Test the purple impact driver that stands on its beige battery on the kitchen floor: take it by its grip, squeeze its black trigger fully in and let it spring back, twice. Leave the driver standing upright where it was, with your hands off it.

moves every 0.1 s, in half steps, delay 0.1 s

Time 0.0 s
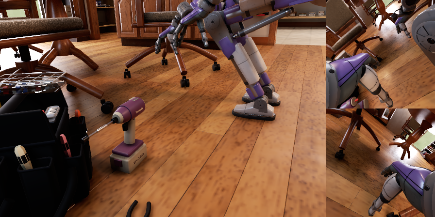C522 R503551576500600500413500549096t515488623i521606624m504606625r487607622e594486589 L528532497500600500587500451096t515512623i521394624m504394625r487393622e599441450

hold
R498500498
R488496492498500500500e482498508
R472492482498500498500e458494522
R462490480498500494500e434488532
R460490488502502492500e422480536
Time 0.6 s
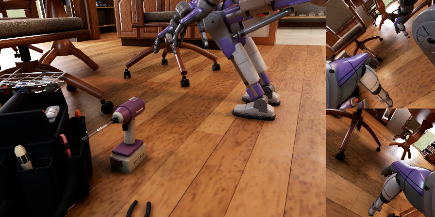C522 R500551574500600499413501549096t515488623i521606624m504606625r487607622e590485591 L528532497500600500587500451096t515512623i521394624m504394625r487393622e599441450

R464490502506504492500e422474538
R470492516508506492500e432474534
R480494520508504494500e452480526
R490496512e474488514
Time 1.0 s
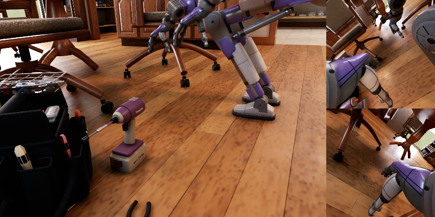C522 R492549575506600503415504552096t515488623i521606624m504606625r487607622e573479599 L528532497500600500587500451096t515512623i521394624m504394625r487393622e599441450

R496500504502500500500e490496506
hold
R500500500
hold
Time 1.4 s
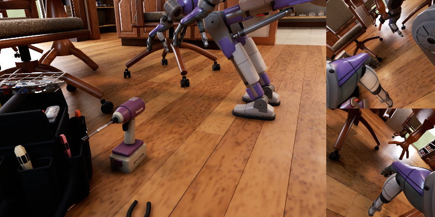C522 R491549576507600505415503552096t515488623i521606624m504606625r487607622e571479600 L528532497500600500587500451096t515512623i521394624m504394625r487393622e599442450

Le494496492
Le476490476
Le464486466
Le458484462
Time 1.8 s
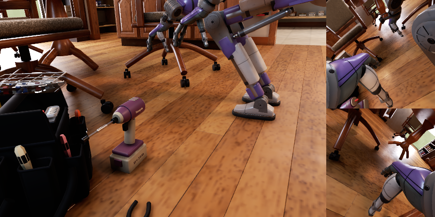C522 R491548576507600505415503552096t515488623i521606624m504606625r487607622e571479600 L527532497500600500587500451096t515512623i521394624m504394625r487393622e597441448

Le456486466
Le456484466
Le450486468
Le444486468
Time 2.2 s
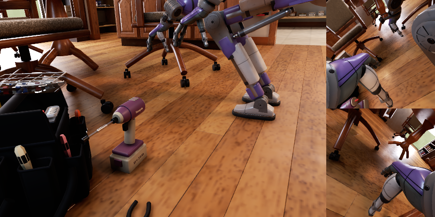C522 R491548576507600505415503552096t515488623i521606624m504606625r487607622e572479600 L528532497500600500587500451096t515512623i521394624m504394625r487393622e585437439

Lt500499500i500501500m500501500r500501500e440486470
L488500490498500498500t500494501i500506501m500507500r500507500e442486474
L470504474496500496500m500504500r500507500e440486476
L446506452494498494500t500486503i500508502m500506500r500508500e424480474
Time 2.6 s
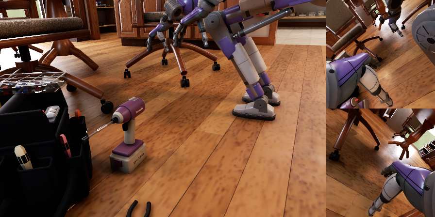C522 R491548576507600505415503552096t515488623i521606624m504606625r487607622e572479600 L527532496500600499587499451096t515510624i521397625m504396625r487396622e577435435

L430508434490498494500t500496500i500503500m500503500r500502500e406470472
L420508426488500492500t500498500i500503500m500505500r500503500e396466478
L414510422488500492500t500490501i500505501e392464486
L414510422488500492500t500501500i500499500m500501500r500501500e396460492
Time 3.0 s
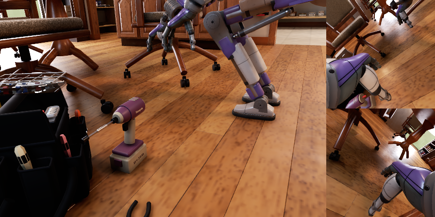C522 R491548576507600505415503552096t515488623i521606624m504606625r487607622e572479600 L514533484505600493587493452084t515502625i521404626m504402625r488402622e559429430

L414510422488500492500t500497500i500502500m500501500e400466502
L416510424488498490500t500490500i500506500m500504500e402468510
L414508422488498492500t501481500i500511501m500506500e404466516
L420508426488500492500t500507499i500497499m500499500
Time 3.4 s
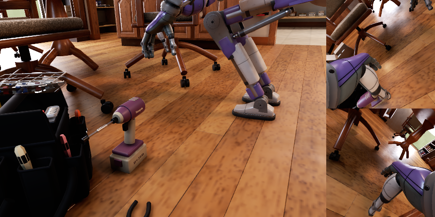C522 R491548576507600505415503552096t515488623i521606624m504606625r487607622e572479600 L496535468511598486587483453075t515496625i521407626m504405625r488403622e538422430

L428508434488500492500m500497500
L434508442490500494500
L448506454492500496500
L462504464494500496500
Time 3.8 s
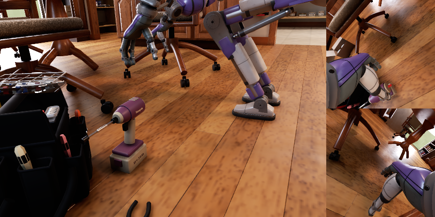C522 R491548576507600505415503552096t515488623i521606624m504606625r487607622e572479600 L481537454517596478586475455081t515501625i521405625m504404625r488403622e520417435

L468502468494498496500
L468504470494498498500
L470504472496500498500
L466506472496500496500
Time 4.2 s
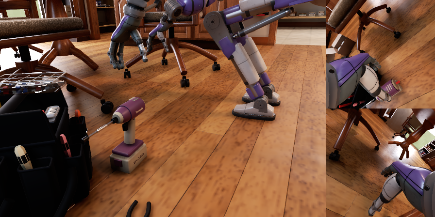C522 R491548576507600505415503552096t515488623i521606624m504606625r487607622e572479600 L473537446519595474585471457083t515502624i521404625m504404625r488403622e516418438

L460504468494500496500
L462504468494500496500
L466504470496500496500
L472504474
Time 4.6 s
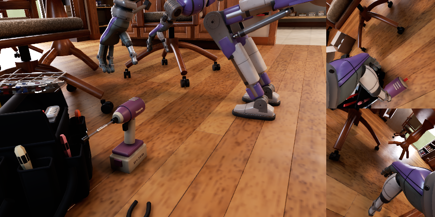C522 R491548576507600505415503552096t515488623i521606624m504606625r487607622e572479600 L466538440521593471585468458083t515502624i521404625m504404625r488403622e515423439

L482502484498502498500
hold
L498500498
hold
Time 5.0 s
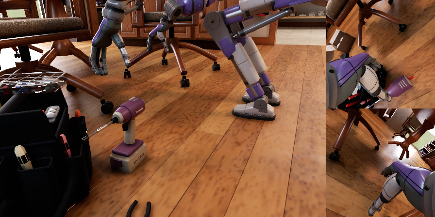C522 R491548576507600505415503552096t515488623i521606624m504606625r487607622e572479600 L462539436523593470584466458083t515502624i521404625m504404625r488403622e515427440

hold
hold
R500510500e498508500 L500508500e506512498
R500526500e498526500 L500524500e510530496
R502542500500500498500e498540502 L502542500e510548498
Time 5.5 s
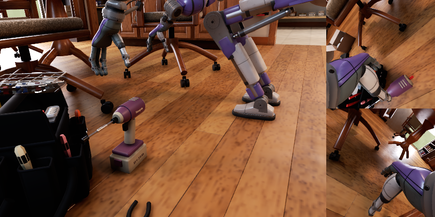C522 R491549576507600505415503552096t515488623i521606624m504606625r487607622e571479600 L462539436522593470584466458083t515502624i521404625m504404625r488403622e516428440

R500550500e496546502 L500550500e510558500
R498548500e496544500 L498550500e512560500
R498542500e498540502 L498546500e514556500
R500534500e500538504 L500536500e512546498
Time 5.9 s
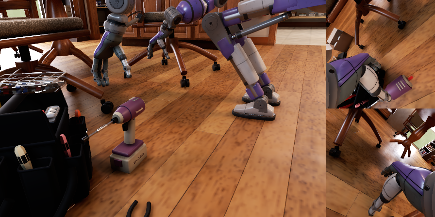C522 R491559576508600505415504552096t515488623i521606624m504606625r487607622e571488600 L462549436523593470584466458083t515502624i521404625m504404625r488403622e518439440

R500518500500500502500e500524506 L500518500e514528496
Le512514498
hold
R500500500
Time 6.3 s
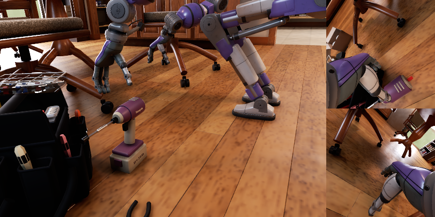C522 R491563576507600505415503552096t515488623i521606624m504606625r487607622e571493601 L462554436523593470584466458083t515502624i521404625m504404625r488403622e521446439

hold
Lt500498500i500502500m500502500r500502500
L508508494504500506500t500496501i500503501m500501500
L516518486510498510500t500499500i500501500m500502500
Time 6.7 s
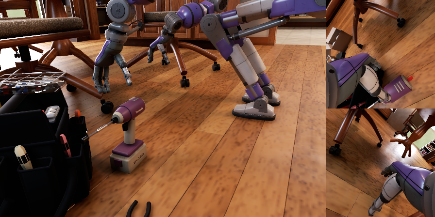C522 R491563576507600505415503552096t515488623i521606624m504606625r487607622e571493601 L462554436522593470584466458081t515501624i521405625m504405625r488404622e521446439

L526532476518498518500t500499500m500501500r500501500
L528540470522498522500
L534550464520498522500
L528556470516498520500
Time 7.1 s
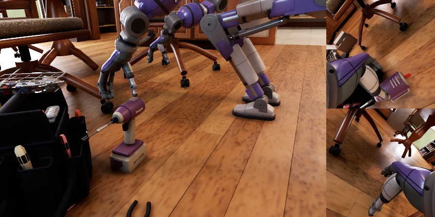C522 R491563576507600505415503552096t515488623i521606624m504606625r487607622e571493601 L467560432511598483588483456079t515500625i521406625m504406625r488405622e531456440

L520554480508500512500
L514550488
L506536492
L502526496
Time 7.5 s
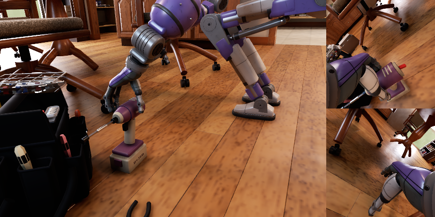C522 R491563576507600505415503552096t515488623i521606624m504606625r487607622e571493601 L471571428504599489589491456079t515500625i521406625m504406625r488405622e535472449

L500512498
L500506500500500500500
hold
hold
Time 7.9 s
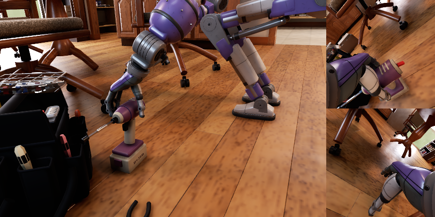C522 R491563576507600505415503552096t515488623i521606624m504606625r487607622e571493601 L471574428504599488589492456079t515500625i521406625m504406625r488405622e532474453

Lt500499500i500503500m500502500r500502500
Lt500494500i500509500m500508500r500508500
Lt500489500i500513500m500512500r500512500
Lt500490500i500513500m500512500r500512500
Lt500490500i500513500m500512500r500512500
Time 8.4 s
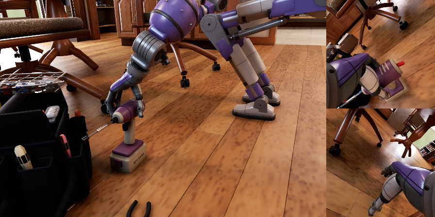C522 R491563576507600505415503552096t515488623i521606624m504606625r487607622e571493601 L471574428504599488589491456066t515494625i521414625m504413625r488413622e532474453

Lt500491500i500505500m500505500r500506500
Lt500496500i500501500m500501500r500505500
Lt500491499i500506499m500502499r500502500
Lt501477496i500514498m500507498r500504499
Lt502466491i499521495m500511497r500506499
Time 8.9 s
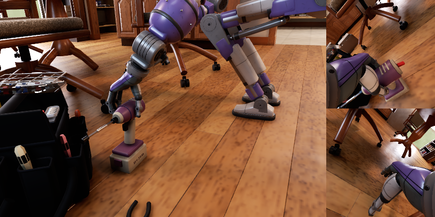C522 R491563576507600505415503552096t515488623i521606624m504606625r487607622e571493601 L471574428504599488589491455049t515485625i521422625m504422625r487421622e532474453

Lt502468492i499520496
Lt503466491i499524495m500514497
hold
Lt503466490
Lr501506499
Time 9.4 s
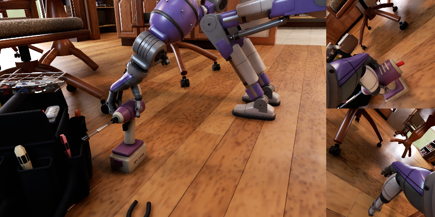C522 R491563576507600505415503552096t515488623i521606624m504606625r487607622e571493601 L471574428503599489589492455047t515485624i521423625m504423625r487422622e532475454

L500498498
L500492498t502467491i500522495
L500484498
L504478502t501468492m501512497
L508474510t500469492i499521495r500505499
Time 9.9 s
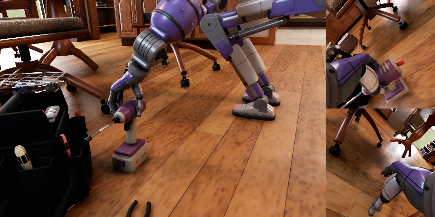C522 R491563576507600505415504552096t515488623i521606624m504606625r487607622e571493601 L471573428504599489589491456047t517485624i521423626m504423626r488422622e533474452

L520480524t500471493i499520496m500511497
L530486532i499519496
L542484544t499472494
L548486548t499473494
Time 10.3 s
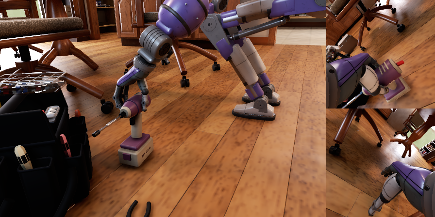C522 R491563576507600505415504552096t515488623i521606624m504606625r487607622e571493601 L476571433504599488589491456047t517485624i521423626m504423626r487422622e542470447

L548490550e538460468
L540496542r501504499
L528496530
L520500520t499471493m501511497
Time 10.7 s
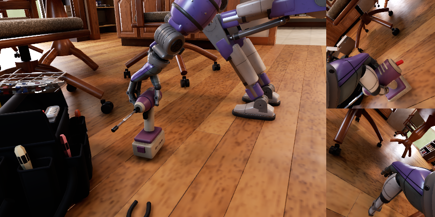C522 R491563576507600505415504552096t515488623i521606624m504606625r487607622e571493601 L486570442504599488589491456047t516485624i521423626m504423626r487422622e551464441

L510504510
L502510504
L498508500
L500506498
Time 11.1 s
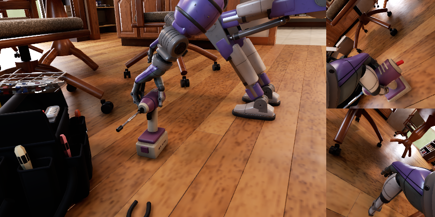C522 R491563576507600505415503552096t515488623i521606624m504606625r487607622e571493601 L488573445504599489589492456047t516485624i521423626m504423626r488422621e553465442

L500502498
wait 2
Lt498470493i500519496r500504500
hold
Le506506504
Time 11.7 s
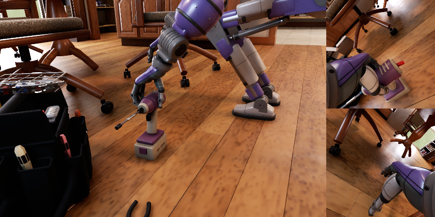C522 R491563576507600505415503552096t515488623i521606624m504606625r487607622e571493601 L488574444503599488589492456047t516485624i521424626m504423626r488422621e553467443

Le516524520
Le520532526
Le526540534
Lt498472494i499518496m500510497e534552548
L500508498t499486498i500509499m500505499r500502500e538558554
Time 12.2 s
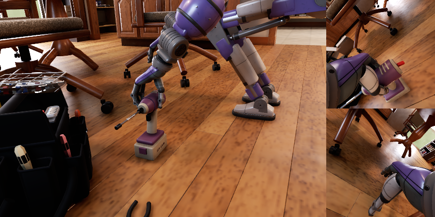C522 R491563576507600505415503552096t515488623i521606624m504606625r487607622e571493601 L488574444503599488589492456047t516485624i521424626m504423626r488422621e554468444

Lt500501500i501500500m500500501r500499500e538560556
L508508498i500498500m500499500
Lt501501500i500498500m500498500r500498500
L502500502t500502500i500498500m500498499r500498500
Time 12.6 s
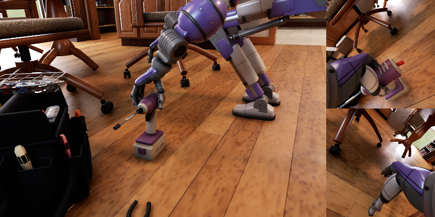C522 R491563576507600505415503552096t515488623i521606624m504606625r487607622e571493601 L487574444503599488589492456050t516487624i522422626m504422626r488421621e559475451

L502498502t500503500i500497500m500497500r500496500
L500496500t500507500i500492500m500492500r500492500
L500496500t500511500i500487500m500487500r500487500
L500496500t500511500i500488500m500488500r500489500
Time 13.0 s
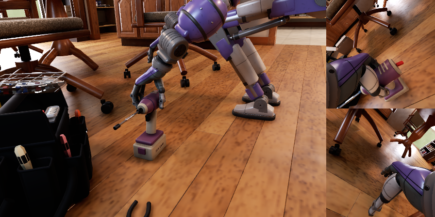C522 R491563576507600505415503552096t515488623i521606624m504606625r487607622e571493601 L488574444504599488589491456061t516492624i521416626m504416626r488414622e559475451

L500496500
L500490500t499503500r500498500
L500482502
L498468504
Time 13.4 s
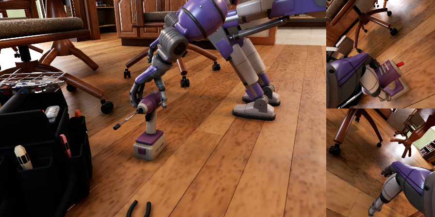C522 R491563576507600505415503552096t515488623i521606624m504606625r487607622e571493601 L488572444504599488589491456080t515501624i522406626m504406626r487406622e560473449

L498454506t500499500
L500452504504494502500
L502462502510484504500
L508470498516476508500
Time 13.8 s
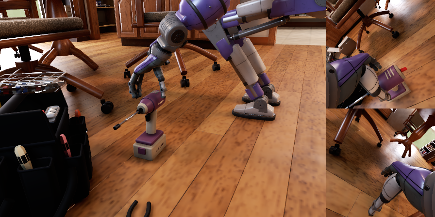C522 R491563576507600505415503552096t515488623i521606624m504606625r487607622e571493601 L487564445503599490590493458079t515500624i522406626m504406626r487406622e563468445

L514474496520472510500
L520476492520470510500
L522480490520468510500e554514530
L526484488520468510500e554522540
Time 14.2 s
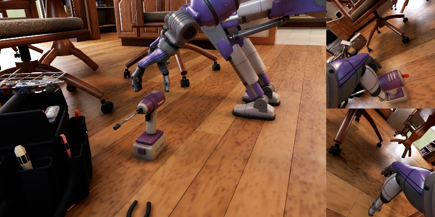C522 R491563576507600505415503552096t515488623i521606624m504606625r487607622e571493601 L490558444497600503597503477079t515500624i522406626m504406626r487406622e571467446

L530488486520470510500
L532492486520470510500
L534496486520468510500
L532498486520468510500
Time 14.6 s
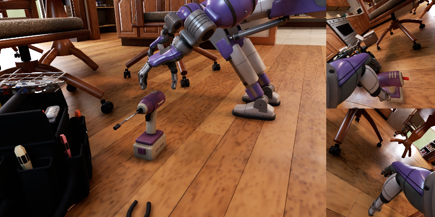C522 R491563576507600505415503552096t515488623i521606624m504606625r487607622e571493601 L496556442488598516599512500079t515500624i522406626m504406626r487406622e581471454

L532500484520468510500
L532504486520470510500e526514538
L534506486518470510500e522514536
L534508484518468510500e518518540
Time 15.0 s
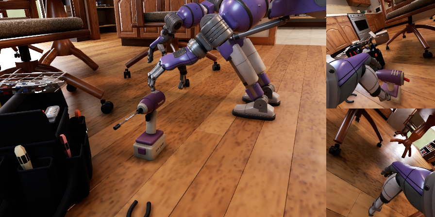C522 R491563576507600505415503552096t515488623i521606624m504606625r487607622e571493601 L503556439475593527595517527079t515500624i522406626m504406626r487406622e589475464

L532510486520468510500e514520542
L530512486520468510500e508522540
L530514488520468510500e506520538
L530516488520468510500
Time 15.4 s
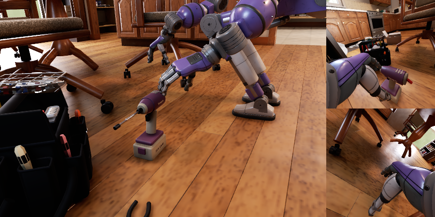C522 R491563576507600505415503552096t515488623i521606624m504606625r487607622e571493601 L508557437463587532586518548079t515500624i522406626m504406626r487406622e591478470

L528520488520470510500
L526524488520470510500
L522526490518470510500
L520528492520468510500
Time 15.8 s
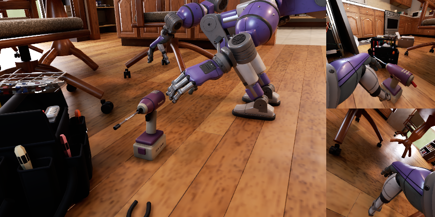C522 R491563576507600505415503552096t515488623i521606624m504606625r487607622e571493601 L513561434450579535572516568079t515500624i522406626m504406626r487406622e590482477

L514530494520468510500
L510534496520468510500e478518516
L506534500518468510500e480516510
L502532500518470508500
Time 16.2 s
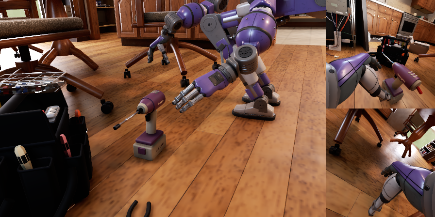C522 R491563576507600505415503552096t515488623i521606624m504606625r487607622e571493601 L516567433437570533554509584079t515500624i522406626m504406626r487406622e586487483

L498530502516474508500
L496522502512480506500
L496514504508486504500
L498508502504492502500
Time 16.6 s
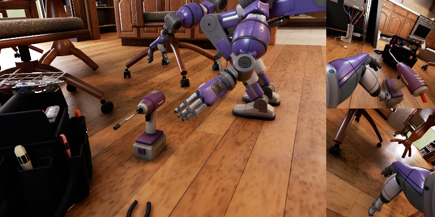C522 R491563576507600505415503552096t515488623i521606624m504606625r487607622e571493601 L515572433428563528538503592079t515500624i522406626m504406626r487406622e581490485

hold
hold
hold
hold
L484506504502498502500t500502500i499498500m500498500r500498500
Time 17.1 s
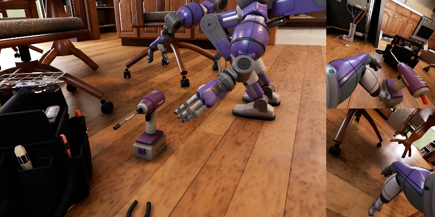C522 R491563576507600505415503552096t515488623i521606624m504606625r487607622e571493601 L515573433427562527536502593079t515500624i522406626m504406626r487406622e580491486

L464512510502496502500
L444518518504494504500t500502500
L440524520504492504500
L434528522504492506500
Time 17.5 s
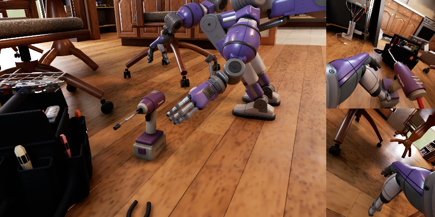C522 R491563576507600505415503552096t515488623i521606624m504606625r487607622e571493601 L505576436424560526532500595083t515502624i521404626m504404626r487404622e573494488

L432530522502494504500
L442530518
L452526514
L462522512500500500500
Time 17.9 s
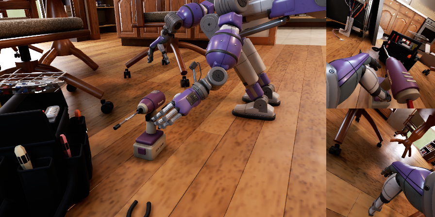C522 R491563576507600505415503552096t515488623i521606624m504606625r487607622e571493601 L494582440422558524530500595084t515502624i521404626m504404626r487404622e562496489

L472518508
L480514506
L488510504
L494504502
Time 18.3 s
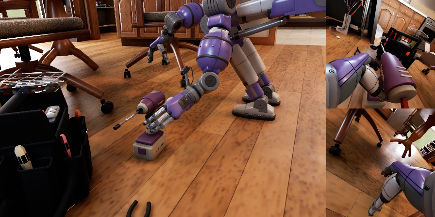C522 R491563576507600505415503552096t515488623i521606624m504606625r487607622e571493601 L489585442422558524529500596084t515502624i521404626m504404626r487404622e551496485

hold
hold
hold
Lt504485500m500514499r500512500
Lt504473501m499512501
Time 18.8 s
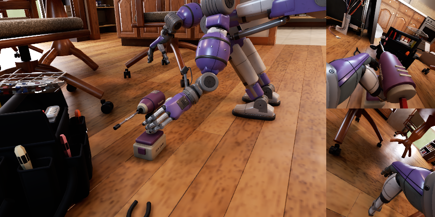C522 R491563576507600505415503552096t515488623i521606624m504606625r487607622e571493601 L488585442422558524530500596083t515502624i521404626m504404626r487404622e549496484

Lt503475500m498507503r500510500
Lm499507503
Lt501488499m500508502
Lt501486498m501511500
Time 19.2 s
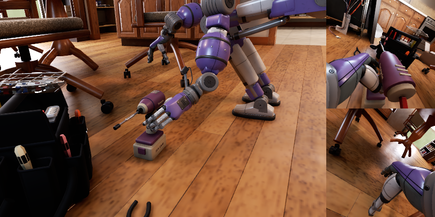C522 R491563576507600505415503552096t515488623i521606624m504606625r487607622e571493601 L488586442422558524530500595055t519481625i521404626m503418629r488416622e549496484

Lm501511500
Lm500511499
Lm500512498
Lt502491498
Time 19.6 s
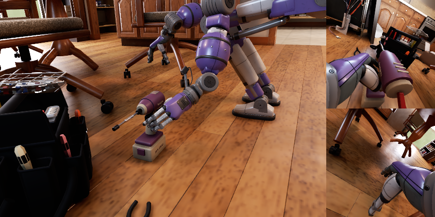C522 R491563576507600505415503552096t515488623i521606624m504606625r487607622e571493601 L488585442422558524530500596045t519475625i521404626m503426629r488416622e549496484

hold
Lt504490498
L500500500i500504500
Lt505490498i501515501
Li502514502
Li503515500
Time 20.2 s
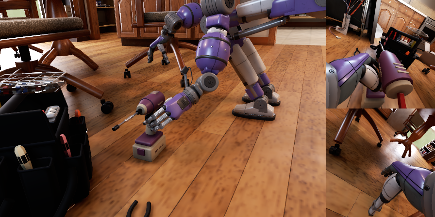C522 R491563576507600505415503552096t515488623i521606624m504606625r487607622e571493601 L488585442422558524530500596040t519476625i522414627m503427629r488416622e549496484

Li503515499m501509498
Lt504490498i503515499
Li502515498
Lt503489498i501515498m500507498
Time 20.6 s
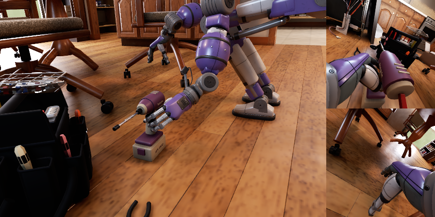C522 R491563576507600505415503552096t515488623i521606624m504606625r487607622e571493601 L488586442422558524530500596038t520477625i526421627m503428629r488416622e549496484

Lt502488497
hold
hold
hold
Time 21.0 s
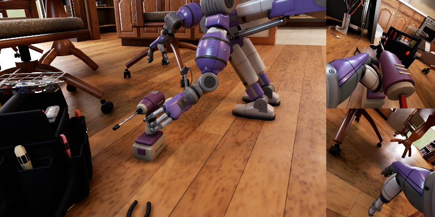C522 R491563576507600505415503552096t515488623i521606624m504606625r487607622e571493601 L488586442422558524530500596037t520478625i527424627m503429629r488416622e549496484

Lt496491498i494509498m501511496r500503500
Lt497478494i494516496m501515494r500509500
Lt500466488i495523494m501517493r500514500
Lt503460485i497524494m501516494r500517500
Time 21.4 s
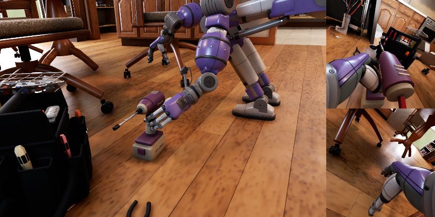C522 R491563576507600505415503552096t515488623i521606624m504606625r487607622e571493601 L488585442422558524530500596036t517479625i523426626m503431628r488422622e549496484

Lm501516494r500515500
hold
Lt504462485i499524493r500506498
Lt504463486r501507497
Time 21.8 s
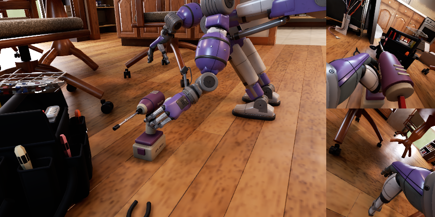C522 R491563576507600505415503552096t515488623i521606624m504606625r487607622e571493601 L488585442422558524530501595035t516478625i522426626m503431627r487435623e549496484

Lt504464487i499522494m501515494
Lt503466488i498520495m501514495r501505498
Lt503467489r500504499
Lt503468489i498519495m501513495
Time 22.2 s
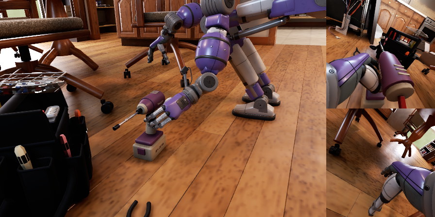C522 R491563576507600505415503552096t515488623i521606624m504606625r487607622e571493601 L488585442422558524530501595035t517478625i523426626m503431627r487436622e549496484

Lt503469490i499518496
Lt504470491m501513496
hold
Li499509499m501512496
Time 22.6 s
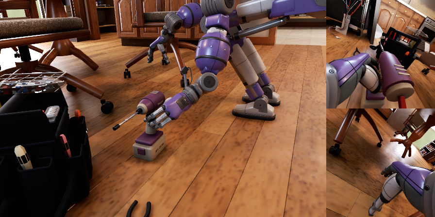C522 R491563576507600505415503552096t515488623i521606624m504606625r487607622e571493601 L488585442422558524530500595035t517479625i523426626m503431628r487436622e549496484

Li500485500
hold
Lt503471491i499485499m501514495
Li500486498
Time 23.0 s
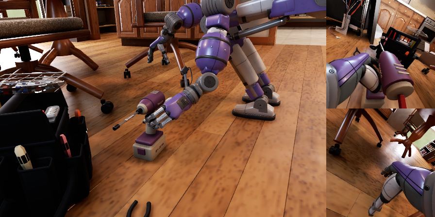C522 R491563576507600505415503552096t515488623i521606624m504606625r487607622e571493601 L488585442422558524530501595041t518477625i523412626m503430628r487435622e549496485

Li501493500
hold
Lt502472491i501502501
hold
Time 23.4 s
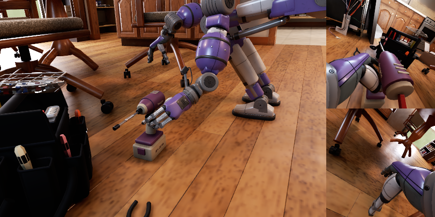C522 R491563576507600505415503552096t515488623i521606624m504606625r487607622e571493601 L488585442422558524530501595045t518477625i524404626m504430628r487435622e549496485

hold
Li497503500
Li497515501
Li499513502
Li502515500
Li502515499
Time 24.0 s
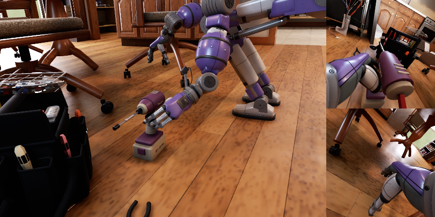C522 R491563576507600505415503552096t515488623i521606624m504606625r487607622e571493601 L488585442422558524530501595039t518477625i522416628m504430628r487435622e549496485

Li502515499
Li501515498
Li501515498
Li500514498
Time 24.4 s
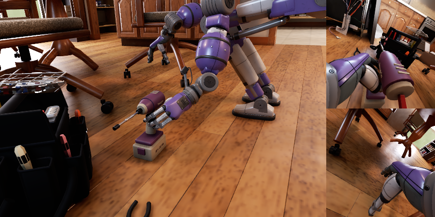C522 R491563576507600505415503552096t515488623i521606624m504606625r487607622e571493601 L488585442422558524529501596036t518477625i525424627m504430628r487435622e549496485

hold
hold
Lm500495500r500494500
Lm500492500r500491500
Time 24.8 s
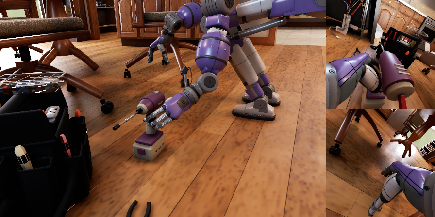C522 R491563576507600505415503552096t515488623i521606624m504606625r487607622e571493601 L488585442422558524529500596035t518478625i526425627m504430628r487435622e549496484

Lm500490500
Lt501475492i498516498m500492500r500496500
Li497518497m500499500r500501500
Lt502478493i497519497m500505500r500503500
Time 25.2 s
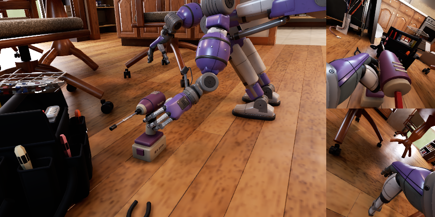C522 R491563576507600505415503552096t515488623i521606624m504606625r487607622e571493601 L488586442422558524529500596038t518473624i527420628m504419628r487427622e549496484

hold
hold
hold
hold
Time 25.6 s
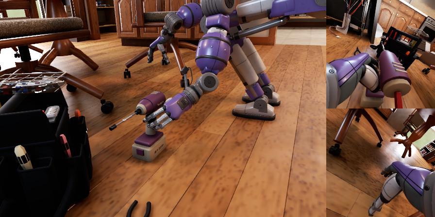C522 R491563576507600505415503552096t515488623i521606624m504606625r487607622e571493601 L488586442422558524529500596036t517473624i527421627m504424628r487429622e549496484

hold
hold
hold
Li501490500m500504500
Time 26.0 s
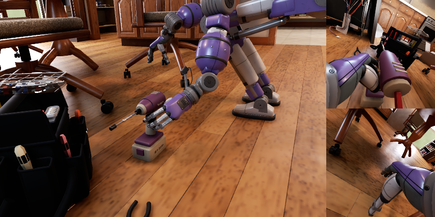C522 R491563576507600505415503552096t515488623i521606624m504606625r487607622e571493601 L488586442422558524529500596036t517473624i527421627m504424628r487429622e549496484

Li500493501m500507500
Li502485499m500510499r500501500
Li502485497m500513498r500504500
L500498498i503485496m500514496r500506499
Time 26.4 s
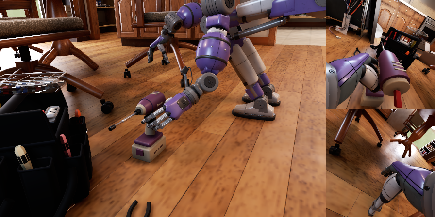C522 R491563576507600505415503552096t515488623i521606624m504606625r487607622e571493601 L488586442422558524530500596041t517471624i528407627m504422629r487428623e549496484

Li502492498m500515496r501508499
Li501499500m501515496r501509498
Li500502501r502510497
hold
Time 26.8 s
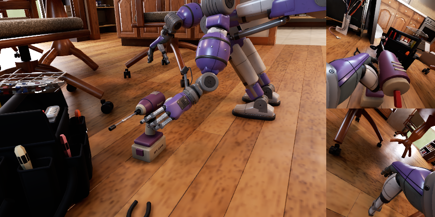C522 R491563576507600505415503552096t515488623i521606624m504606625r487607622e571493601 L488585442422558524530501596047t517471624i530396625m503423629r486429623e549496485

hold
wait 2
Le494502506
Lt502487496i500498499m500502499r500501500
L500498500t500498500i500499500m500501500r500500501
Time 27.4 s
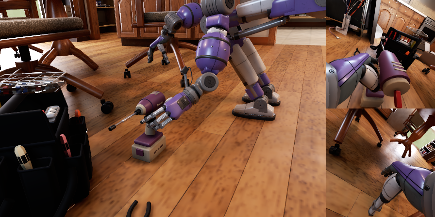C522 R491563576507600505415503552096t515488623i521606624m504606625r487607622e571493601 L488585442422558524530501595046t517472624i530397625m504424629r487429622e549496485

L502498500t500501500m500499500r500499500
L504498498t500502500i500499500m500499500r500499500
L504498498t501502500i500498500m500498500r500498499
L506498498t501502500m500498500r500497500
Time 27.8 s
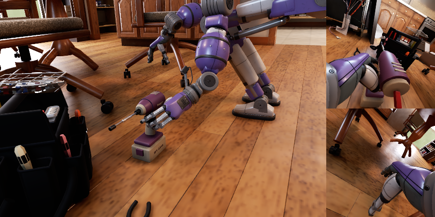C522 R491563576507600505415503552096t515488623i521606624m504606625r487607622e571493601 L488585442422558524530500596050t516474624i530396625m503422629r487428623e549496486

L508494498t501511500i497499500m500493498r500490499
L516490496t500526499i494499500m501485497r501482500
L528484494t499533498i493499500m501484497r501483500
L546478488t500530497r501485499
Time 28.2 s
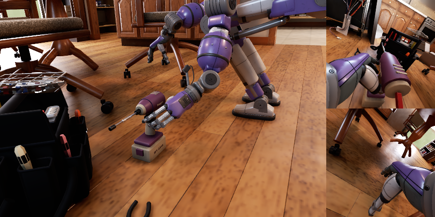C522 R491563576507600505415503552096t515488623i521606624m504606625r487607622e571493601 L490584441422558524530500595066t516485625i527394624m504414627r487418622e553497488

L550474486498504500500t500515498i497500500m500496499r500492499
L542474486492512496500t499498501r500496499
L528474490486522492500t499491502i499500500
L522470494482528490500t500491502i499500500
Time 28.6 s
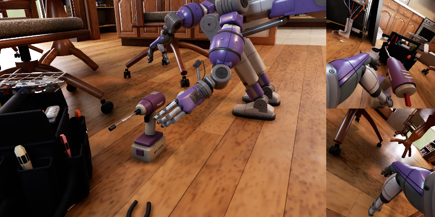C522 R491563576507600505415503552096t515488623i521606624m504606625r487607622e571493601 L499579438424560526533502594096t515511623i522394624m504404625r487403621e564496491

L520464494480532490500
L516462496480532490500t500498500e554478478
L512460496480532488500
L508458498480532488500
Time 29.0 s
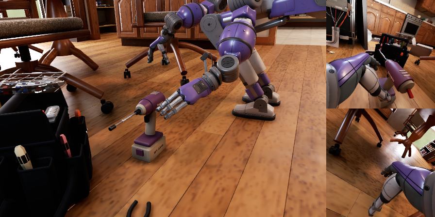C522 R491563576507600505415503552096t515488623i521606624m504606625r487607622e571493601 L504571437437570533556512582089t515502624i521394624m504404625r487403621e578492486

L502456502480532490500
L498454504478532490500
L494454504478532490500i500501500
L490456506480532490500i500502501
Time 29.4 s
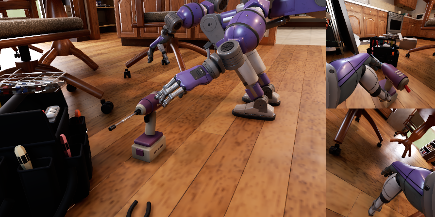C522 R491563576507600505415503552096t515488623i521606624m504606625r487607622e571493601 L505564438449579534572517568089t515502624i521394624m504404625r487403621e584488482

L488458508480534490500i500503501
L486458508480534488500i500503501
L482458508480532488500i500504501
L480460510480532488500i500504500
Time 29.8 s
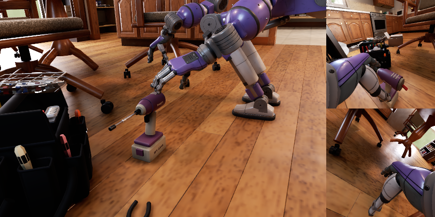C522 R491563576507600505415503552096t515488623i521606624m504606625r487607622e571493601 L503555439463587532586520546087t515502624i521397625m504404625r487403621e590481474

L478464512480532490500i500504500
L474464512480532490500i500504500e496468454
L472466514480532490500i500502500e490482468
L472468514480532488500e484492476
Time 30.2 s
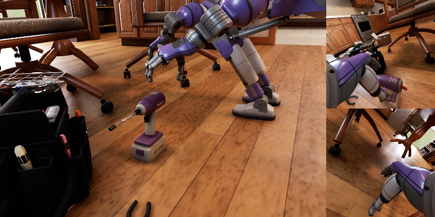C522 R491563576507600505415503552096t515488623i521606624m504606625r487607622e571493601 L499548441477594525596518522084t515502624i521403626m504404625r487403621e591473464

L468472516480532488500e478496476
L464476516480532488500e472492468
L462486516480532490500
L462500516478532490500
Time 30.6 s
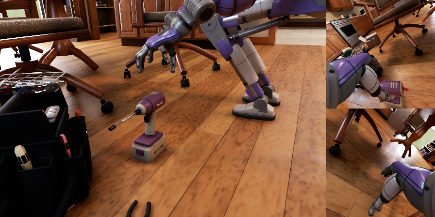C522 R491563576507600505415503552096t515488623i521606624m504606625r487607622e571493601 L493542444489598515599511498084t515502624i521404626m504404625r487403621e587472458

L468516514480532488500
L476530510480532488500
L486536506480530490500
L494534502482526492500
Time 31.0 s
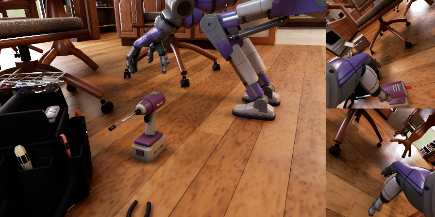C522 R491563576507600505415503552096t515488623i521606624m504606625r487607622e571493601 L487545446499600501596501473084t515502624i521404626m504404625r487403621e577471452

L496528502486522492500
L498520500490516494500
L498512500494510496500
L500506500
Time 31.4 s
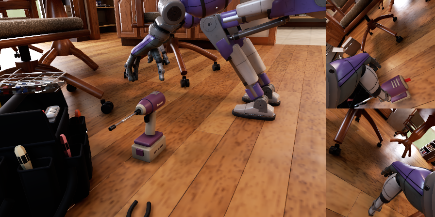C522 R491563576507600505415503552096t515488623i521606624m504606625r487607622e571493601 L486550446504599490591492459084t515502624i521404626m504404625r487403621e571471449

hold
hold
L500500500
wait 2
L500502502
hold
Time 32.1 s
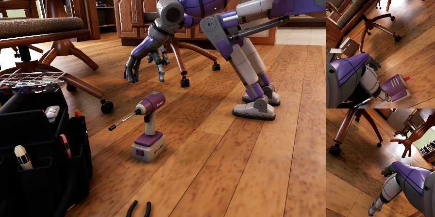C522 R491563576507600505415503552096t515488623i521606624m504606625r487607622e571493601 L486551446505599489590491457084t515502624i521404626m504404625r487403621e571471449

hold
hold
L500516494500502500500t500499500r500502500
L502534488500506500500t500493501i500503500m500502500
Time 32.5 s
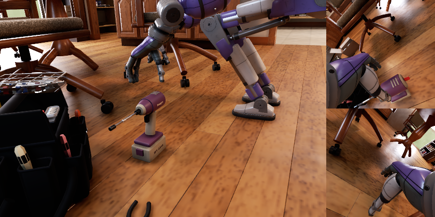C522 R491563576507600505415503552096t515488623i521606624m504606625r487607622e571493601 L486552446505599489590491457084t515502624i521404626m504404625r487403621e571471449

L502558484500508500500t500498500i500501500
L504572482498510502500t500494500i500502500
L504574484t500502500m500501500
L504562488500504500500t500502500
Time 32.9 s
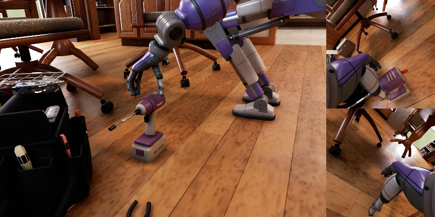C522 R491563576507600505415503552096t515488623i521606624m504606625r487607622e571493601 L487564443503599488587491452076t515497625i521406626m504405625r488405621e565475451

L502546492
L500530496500500500500
hold
L502506500
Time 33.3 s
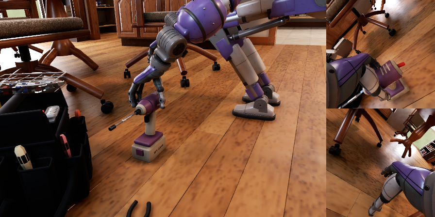C522 R491563576507600505415503552096t515488623i521606624m504606625r487607622e571493601 L487573442503599488587491451079t515500625i521407626m504406625r488405621e560479455

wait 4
Lt500496500i500504500m500506500r500506500
Lt500490500i500510500m500511500r500512500
Lt500489500i500511500m500512500r500513500
Lt500490500i500511500m500512500r500512500
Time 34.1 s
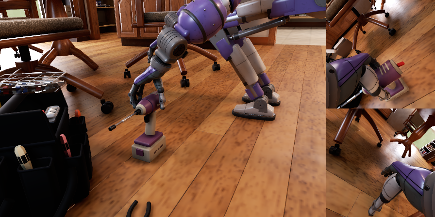C522 R491563576507600505415503552096t515488623i521606624m504606625r487607622e571493601 L487573442503599488587491451065t515493625i521414626m504414625r488414621e560480455

Lt500490500i500511500m500511500r500511500
Lt500491500i500505500m500505500r500500501
Lt500496499m500501499r500501500
Lt501482497i500509498m500504498r500503499
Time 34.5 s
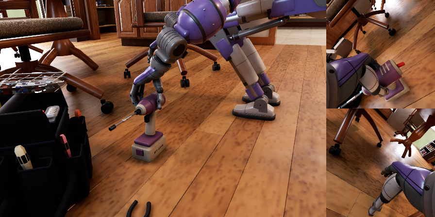C522 R491563576507600505415503552096t515488623i521606624m504606625r487607622e571493601 L487573442503599488587491451051t515487625i521421626m504421626r487420622e560480455

Lt502470493i500517496m500510497r500505499
Lt502467492i500520496m500511498r500506499
Lt503465490i499522495m500514497
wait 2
Lr501506499
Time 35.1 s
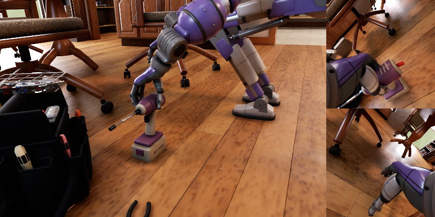C522 R491563576507600505415503552096t515488623i521606624m504606625r487607622e571493601 L487573442503599488587492451048t515484624i521422625m504422625r487421621e560480456

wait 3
L498496496
hold
hold
Lt501466490
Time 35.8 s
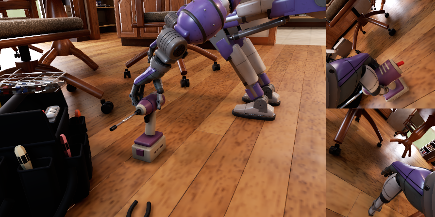C522 R491563576507600505415503552096t515488623i521606624m504606625r487607622e571493601 L487573441503599488587492451048t516484624i520422625m504422625r488421621e559480456

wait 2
L500488500
L500482498
L492476494
L482474488t500466491
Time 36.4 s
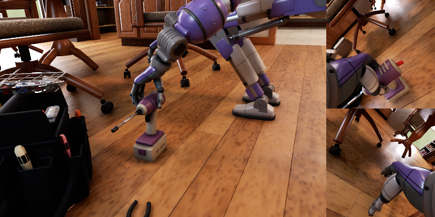C522 R491563576507600505415503552096t515488623i521606624m504606625r487607622e571493601 L487572441504599488587491451048t517485624i520422625m504422625r488421621e560479455

L474480480498498500500
L466478472498496500500
L456482464500496502500t498467492i500521496
L450488458500496502500
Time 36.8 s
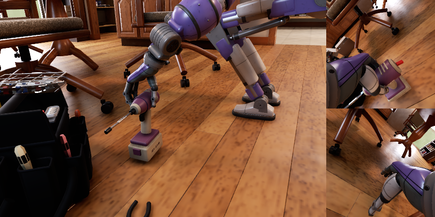C522 R491563576507600505415503552096t515488623i521606624m504606625r487607622e571493601 L482569437504599488588491453048t517485624i520422625m504422626r488421621e556478453

L452496460498496500500
L460496466498496500500
L470498474t499468492i500519496m501512497
L480500482
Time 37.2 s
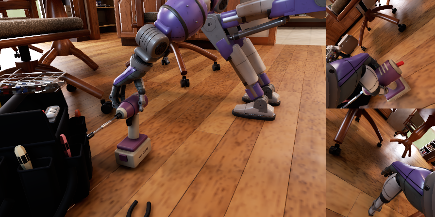C522 R491563576507600505415503552096t515488623i521606624m504606625r487607622e571493601 L473570429504599489589491455048t515485624i521423625m504422626r488421621e543478454

L490504492t500468492
L496508496
L498508498t500467492
L498504498
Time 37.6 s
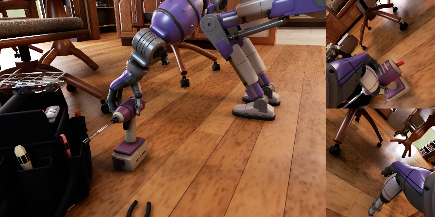C522 R491563576507600505415503552096t515488623i521606624m504606625r487607622e571493601 L471572428504599489589491455048t515485624i521423625m504422626r488421621e535478456

L500502500
hold
hold
L500506498t500475495i500515498m500509498r500504500
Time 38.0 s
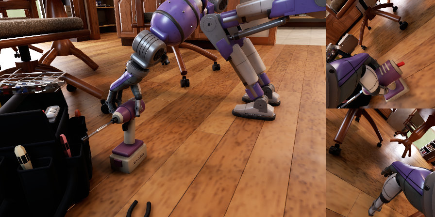C522 R491563576507600505415503552096t515488623i521606624m504606625r487607622e571493601 L471573428503599488589492455048t515485624i521423625m504422626r488421621e534479457

Lt500491499i500505499m500503499r500501500
Lt500501500i500499500m500499500r500499500
L504502500i500498500m500498500r500498500
Lt499501500i500498500m500498500r500498500
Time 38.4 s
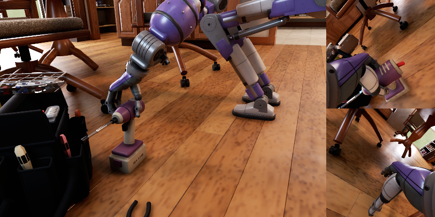C522 R491563576507600505415503552096t515488623i521606624m504606625r487607622e571493601 L470573427503599488589492455052t516488624i521421625m504421625r488420621e532479457

L504500502t499501500i500498500m500497500r500497500
L502498502t499505500i500495500m500495500r500494500
Lt500509500i500490500m500490500r500489500
L500496500t500512500i500487500m500487500r500487500
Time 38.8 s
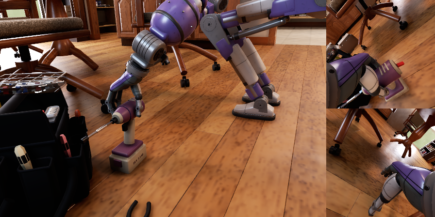C522 R491563576507600505415503552096t515488623i521606624m504606625r487607622e571493601 L471573428504599488589491455059t515491625i521417626m504417625r488415621e533479457

L500494500t500508500m500491500r500492500
L500488502r500497500
L500478502
L498462504500498500500
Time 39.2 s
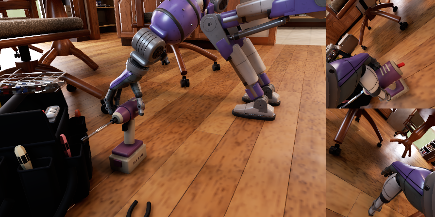C522 R491563576507600505415503552096t515488623i521606624m504606625r487607622e571493601 L471571428504599488589491455080t515500625i521406626m504406626r488405621e535478456

L498444506
L498424510
L496408512
L496412512
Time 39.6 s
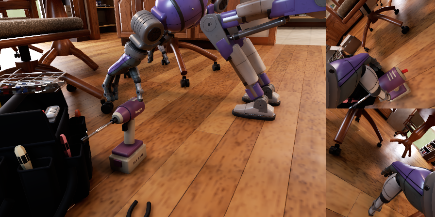C522 R491563576507600505415503552096t515488623i521606624m504606625r487607622e571493601 L470558429504599488589491456080t515500625i521406625m504406626r488405621e546475450

L498426510
L498444508
L498462506
L498480502
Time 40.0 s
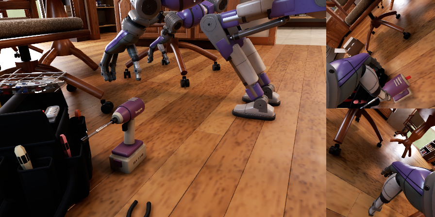C522 R491563576507600505415503552096t515488623i521606624m504606625r487607622e571493601 L470544431504599488589491456080t515500625i521406625m504406626r488405621e553467443

hold
hold
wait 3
L500502502
hold
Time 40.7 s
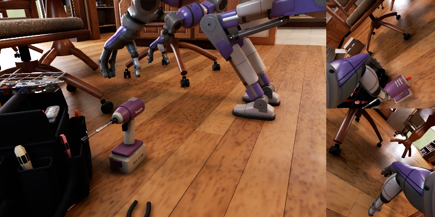C522 R491563576507600505415503552096t515488623i521606624m504606625r487607622e571493601 L470543431504599488589491456080t515500625i521406625m504406626r488405621e554466442

L502502500
hold
hold
hold
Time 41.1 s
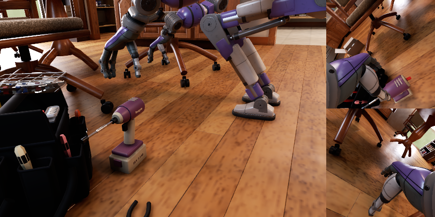C522 R491563576507600505415503552096t515488623i521606624m504606625r487607622e571493601 L470543431504599488589491456080t515500625i521406625m504406626r488405621e554466442

hold
hold
hold
hold
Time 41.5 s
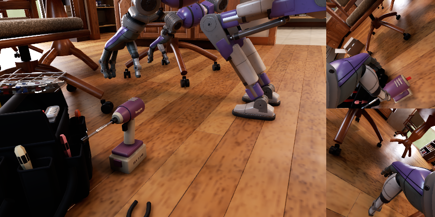C522 R491563576507600505415503552096t515488623i521606624m504606625r487607622e571493601 L470543431504599488589491456080t515500625i521406625m504406626r488405621e554466442

hold
hold
hold
hold
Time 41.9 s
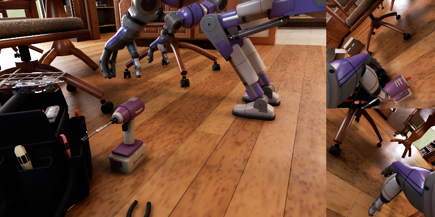C522 R491563576507600505415503552096t515488623i521606624m504606625r487607622e571493601 L470543431504599488589491456080t515500625i521406625m504406626r488405621e554466442

done
